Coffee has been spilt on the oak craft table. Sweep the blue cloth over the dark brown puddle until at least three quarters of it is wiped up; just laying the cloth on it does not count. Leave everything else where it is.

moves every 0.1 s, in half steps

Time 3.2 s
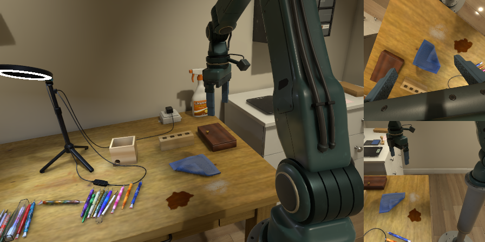C525 R526572425500600500452500412110

R500500500500500500460
R492512506500506500460
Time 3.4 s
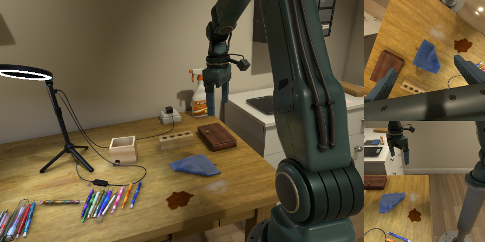C525 R526572425500600500452500412109

R479528515500514500460
R464552523500520500468
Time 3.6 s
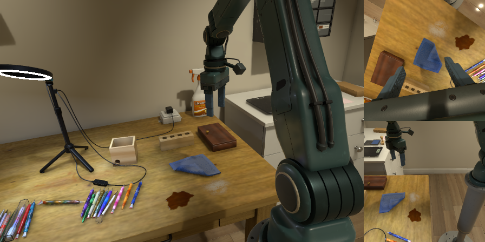C525 R523576427500600500447500415070

R452572530500522500500
R449586533500524500500
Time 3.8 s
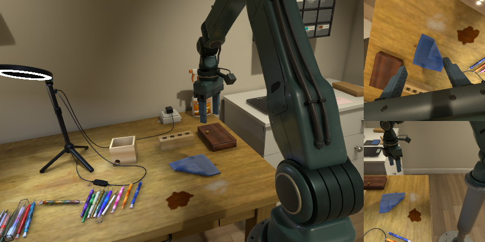C525 R518584430500600500440500420070

R449592531500524500500
R457594527500524500500
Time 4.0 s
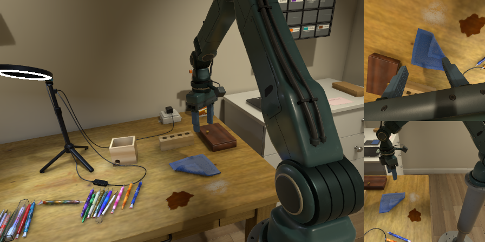C525 R513594433500600499433500426066

R462596524502522501500
R467600522502522501500
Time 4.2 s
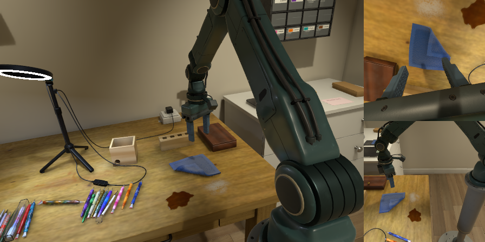C525 R509605436500600500427500432066

R472600519500522500500
R480590513500524500500
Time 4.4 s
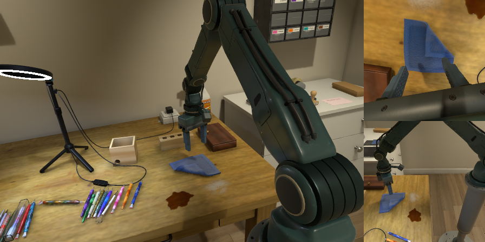C525 R506615438501600499422500438066

R487568509502522501500
R493542504501516502500
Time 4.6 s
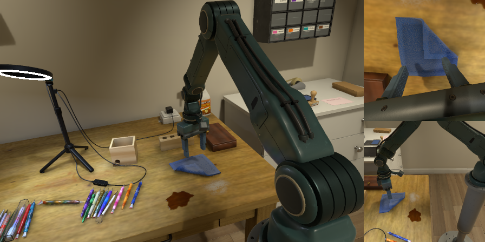C525 R505622439500600500417500444066

hold
R500502500500502500500
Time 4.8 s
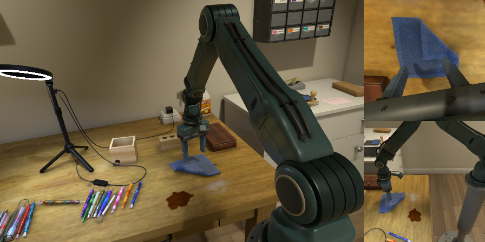C525 R505623439500600500416500446066

hold
R500500500
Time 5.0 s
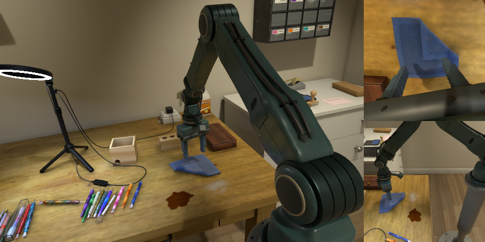C525 R505623438500600500416500446066

R500514500
R500536500
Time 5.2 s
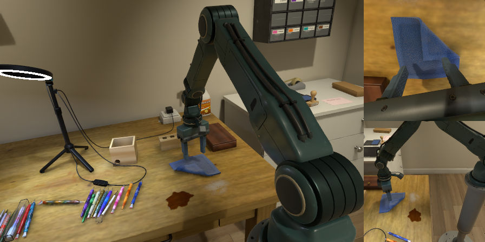C525 R505625439500600500416500446066

R500548500
R500548500
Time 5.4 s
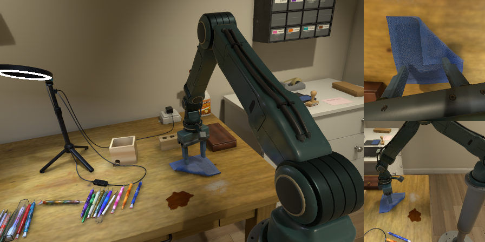C525 R505630439500600500416500446066

R500540500
R500530500500500500476
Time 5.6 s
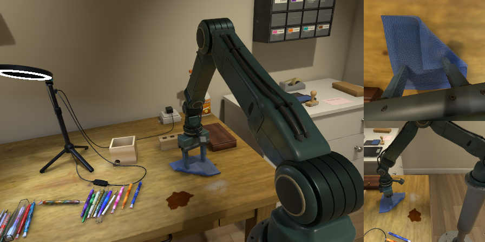C525 R505634439500600500416500446066

R500516500
R501510498500500500490
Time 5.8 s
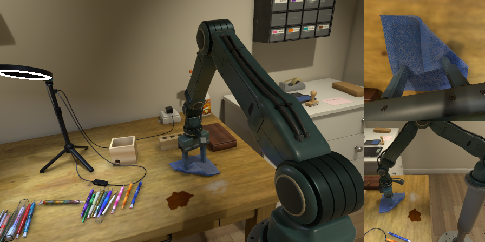C525 R505634439499600500416499446066

R499510496501500498490
R499510496501500498490
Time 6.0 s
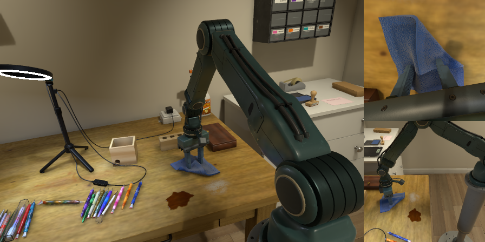C525 R504634438499600500416499445043

R501510496501500498490
R502510494501500498490
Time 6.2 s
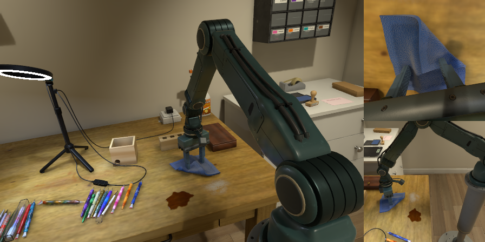C525 R504634438499600500416499445049

R498510491501500498490
R503510497501502498490
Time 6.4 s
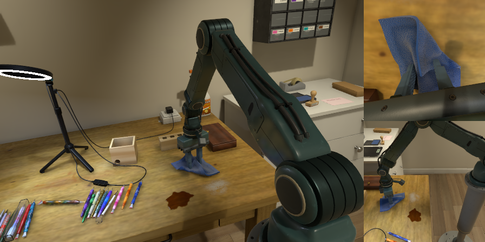C525 R504634438499600500416499446037

R503510497501500498490
R501510496499500498490
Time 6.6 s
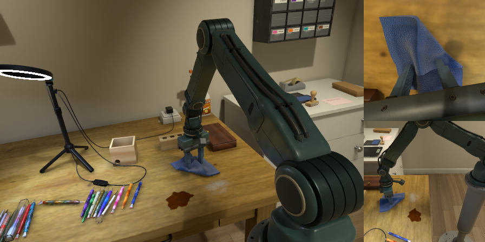C525 R504634438499600500416499446046

R501510496499500498490
R501510496501500498490
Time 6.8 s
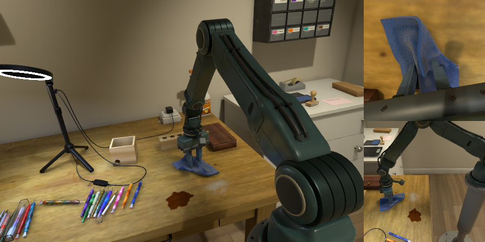C525 R504634438499600500416499446035

R501510496501500498490
R499510496501500498490
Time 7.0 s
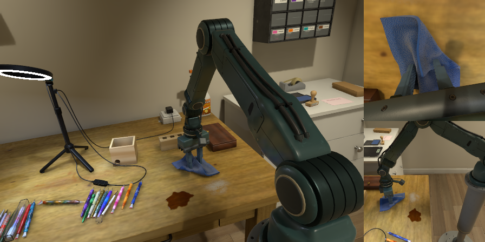C525 R504634438499600500416500446028

R499510496499498498490
R505510497499500498490
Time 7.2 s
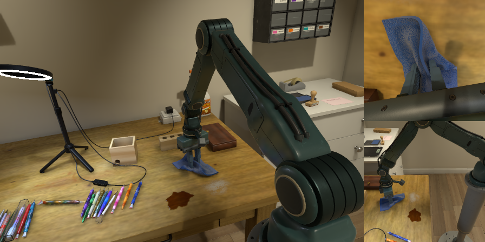C525 R504634438500600500416500445021

R505510497501500498490
R503510497500500500490
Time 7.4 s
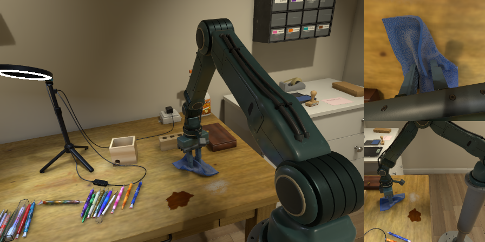C525 R504634438499600500416500446016

R501510496498500499490
R502510499499500498494
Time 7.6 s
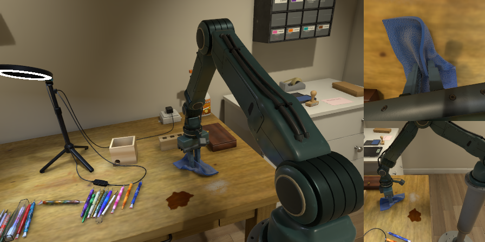C525 R504634438499600500416499446016

R503510497501500498492
R503510497501500498492
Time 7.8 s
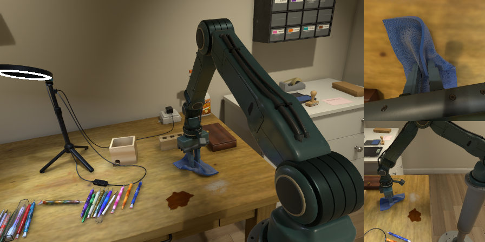C525 R504634438499600500416500446016

R503510497501500498492
hold
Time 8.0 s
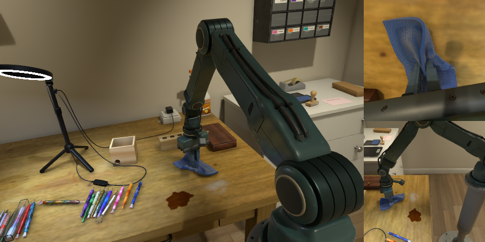C525 R504634438500600500416500446010

R502510499500500500495
R502510499498500499495
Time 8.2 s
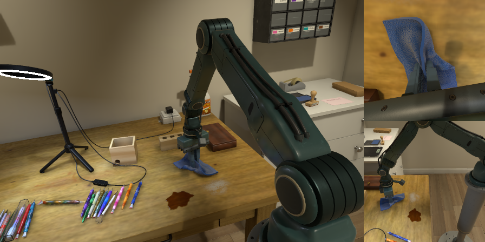C525 R504634438499600500416499446010

R502510499499500498495
R502510499501500498500
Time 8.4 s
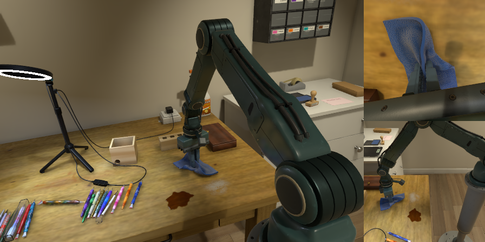C525 R504634438500600500416500446008

hold
hold
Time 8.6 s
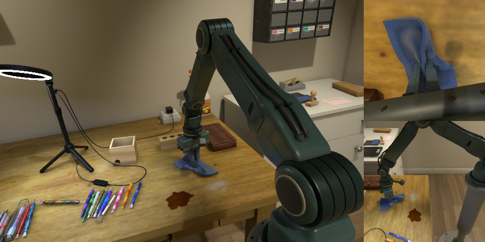C525 R504634438499600500416500446009

R484502483
R464496467
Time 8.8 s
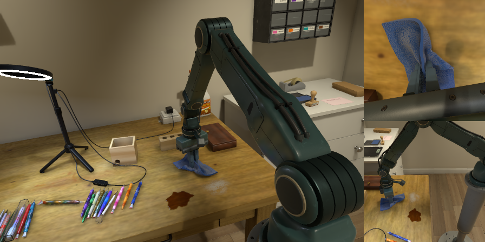C525 R502634436500600500416500446008

R444496449
R435498436
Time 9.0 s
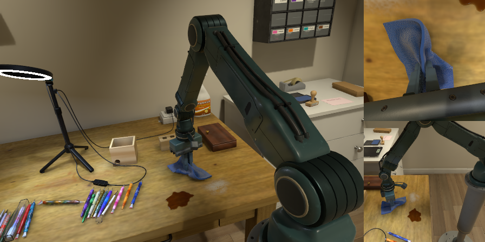C525 R496633430500600500416500446007

R434500427
R441502423
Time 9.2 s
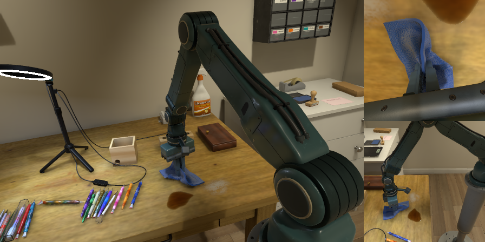C525 R489633423500600500416500446007

R453508418
R469512418
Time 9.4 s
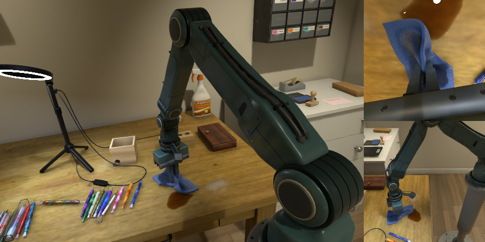C525 R484634414500600501416500446007

R487510423
R501508425
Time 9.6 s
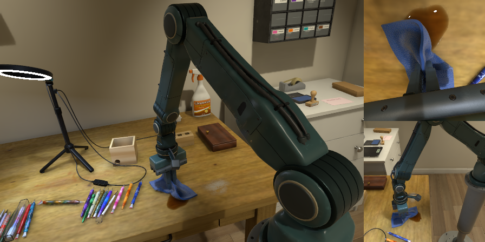C525 R483634407500600501416500446007

R508508427
R514508429
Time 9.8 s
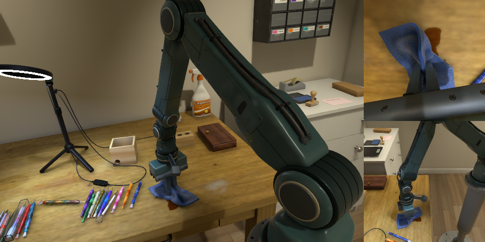C525 R484634399499600501416500446007

R516508430
R519508433
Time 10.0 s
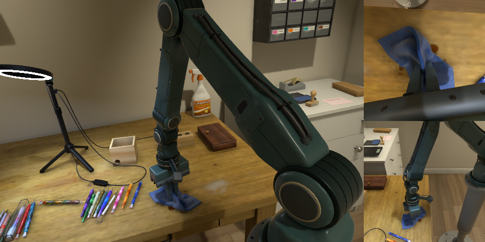C525 R485634393499600501416500446007

R527508441
R537508457
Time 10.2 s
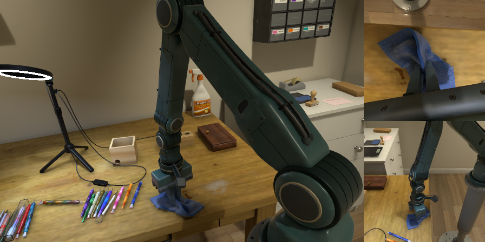C525 R488634387499600501416500446007

R545508480
R549508504
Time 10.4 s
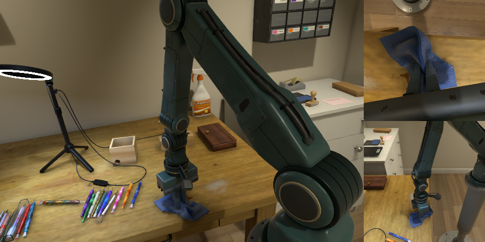C525 R492634386499600501416499446008

R540508526
R527508545
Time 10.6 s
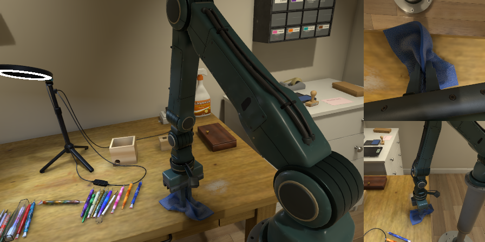C525 R495634389499600500416499446008

R510508561
R497508570
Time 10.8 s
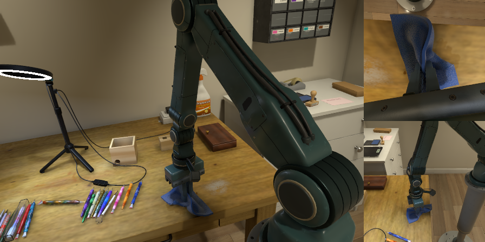C525 R496634395499600499416499446008

R486508571
R481508572
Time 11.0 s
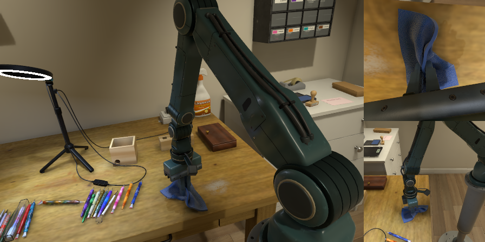C525 R494634401500600499416499446008

R477504581
R478502590
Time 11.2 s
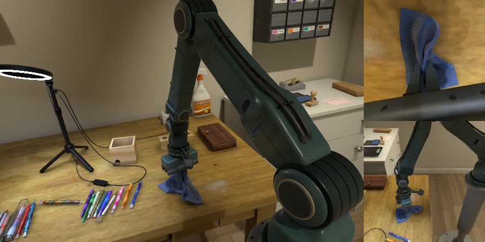C525 R492634409500600499416500446008

R493498598
R512498603
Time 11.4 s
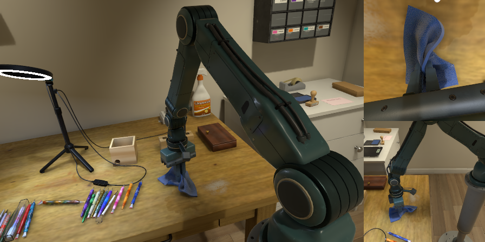C525 R491633419500600500416500446008

R537498602
R555500593
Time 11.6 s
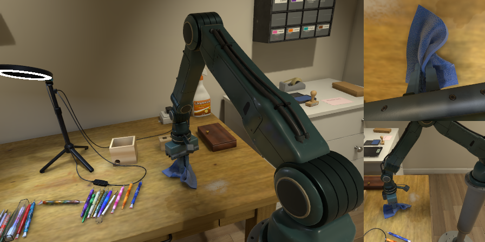C525 R496633430500600500416500446008

R560502573
R553502553
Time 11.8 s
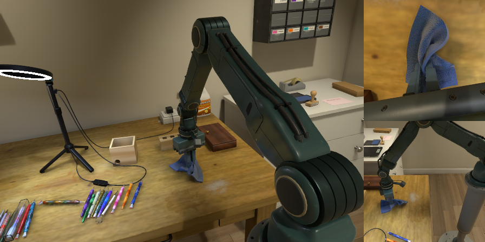C525 R502633436500600500416500446008

R533502528
hold
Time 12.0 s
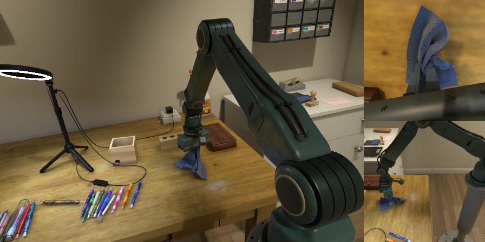C525 R504633439500600500416500446008

hold
hold
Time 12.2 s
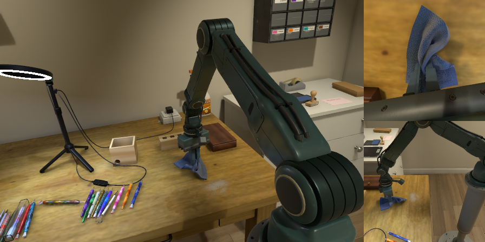C525 R504633439500600500416500446008

hold
R500500500500500500540
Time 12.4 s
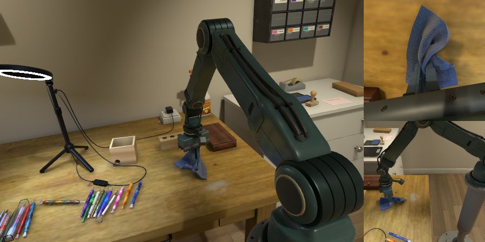C525 R504633439500600500416500446008

R500498500500500500540
R500498500500500500540
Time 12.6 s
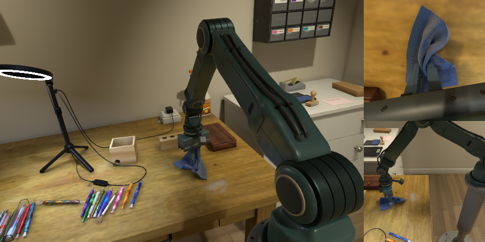C525 R504633439500600500416500446022

R500498500500500500540
R500496500500500500523
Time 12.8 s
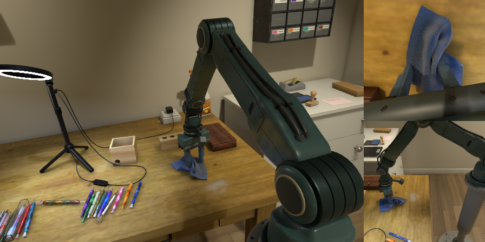C525 R505633439500600500416500446047

R500490500
R500476500
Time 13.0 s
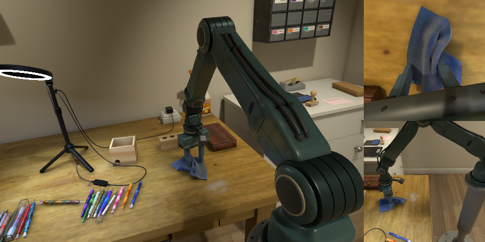C525 R505632439500600500416500446056

R501456498500500500540
R502432492500500500540
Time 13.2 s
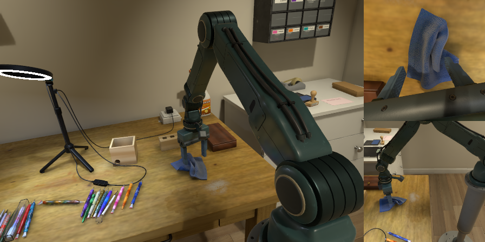C525 R505626438500600500416500446087

R504412485500500500534
R509404477
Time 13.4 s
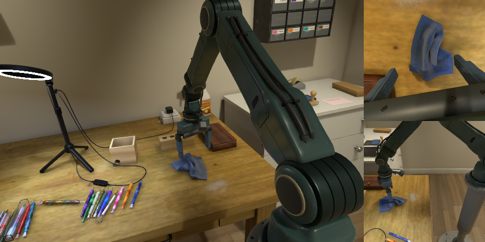C525 R505616436500600500416500446110

R511406468
R512422464
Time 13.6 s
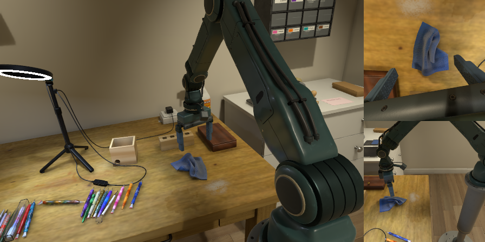C525 R506607433500600500416500446110

R510442465
R507468477
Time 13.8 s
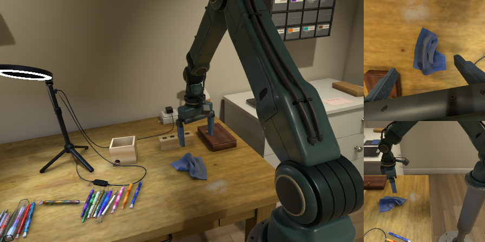C525 R507602430500600500416500446110

hold
hold
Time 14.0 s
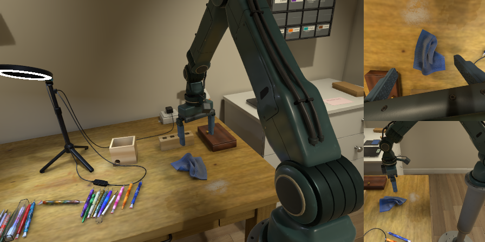C525 R508601429500600500416500446110

hold
hold
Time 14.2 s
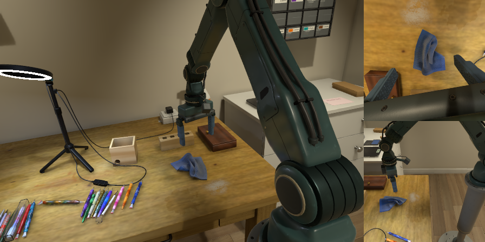C525 R508601429500600500416500446110

hold
hold
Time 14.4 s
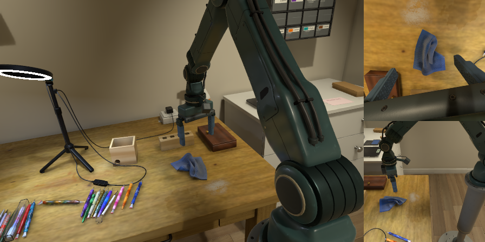C525 R508601429500600500416500446110

hold
hold
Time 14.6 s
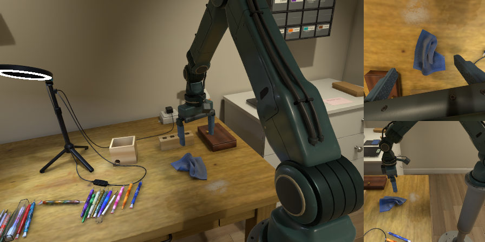C525 R508601429500600500416500446110

hold
hold
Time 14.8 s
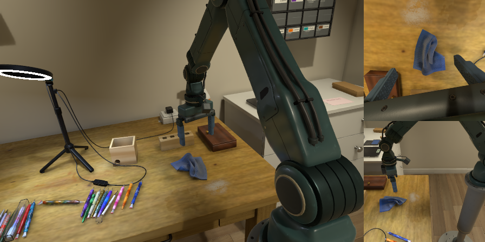C525 R508601429500600500416500446110

hold
hold
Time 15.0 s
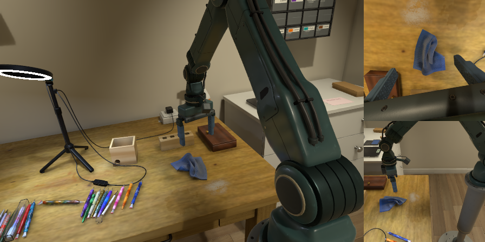C525 R508601429500600500416500446110

hold
hold
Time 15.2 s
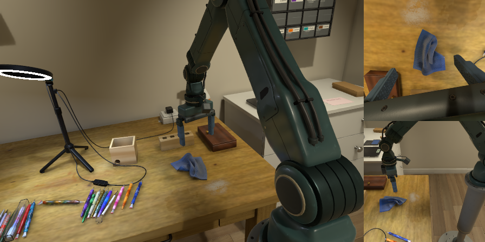C525 R508601429500600500416500446110

hold
hold
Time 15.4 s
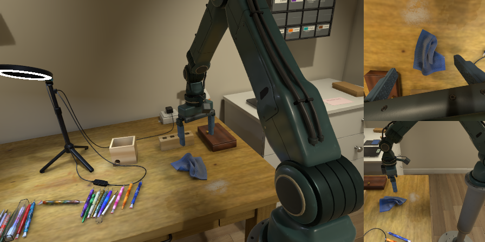C525 R508601429500600500416500446110

done
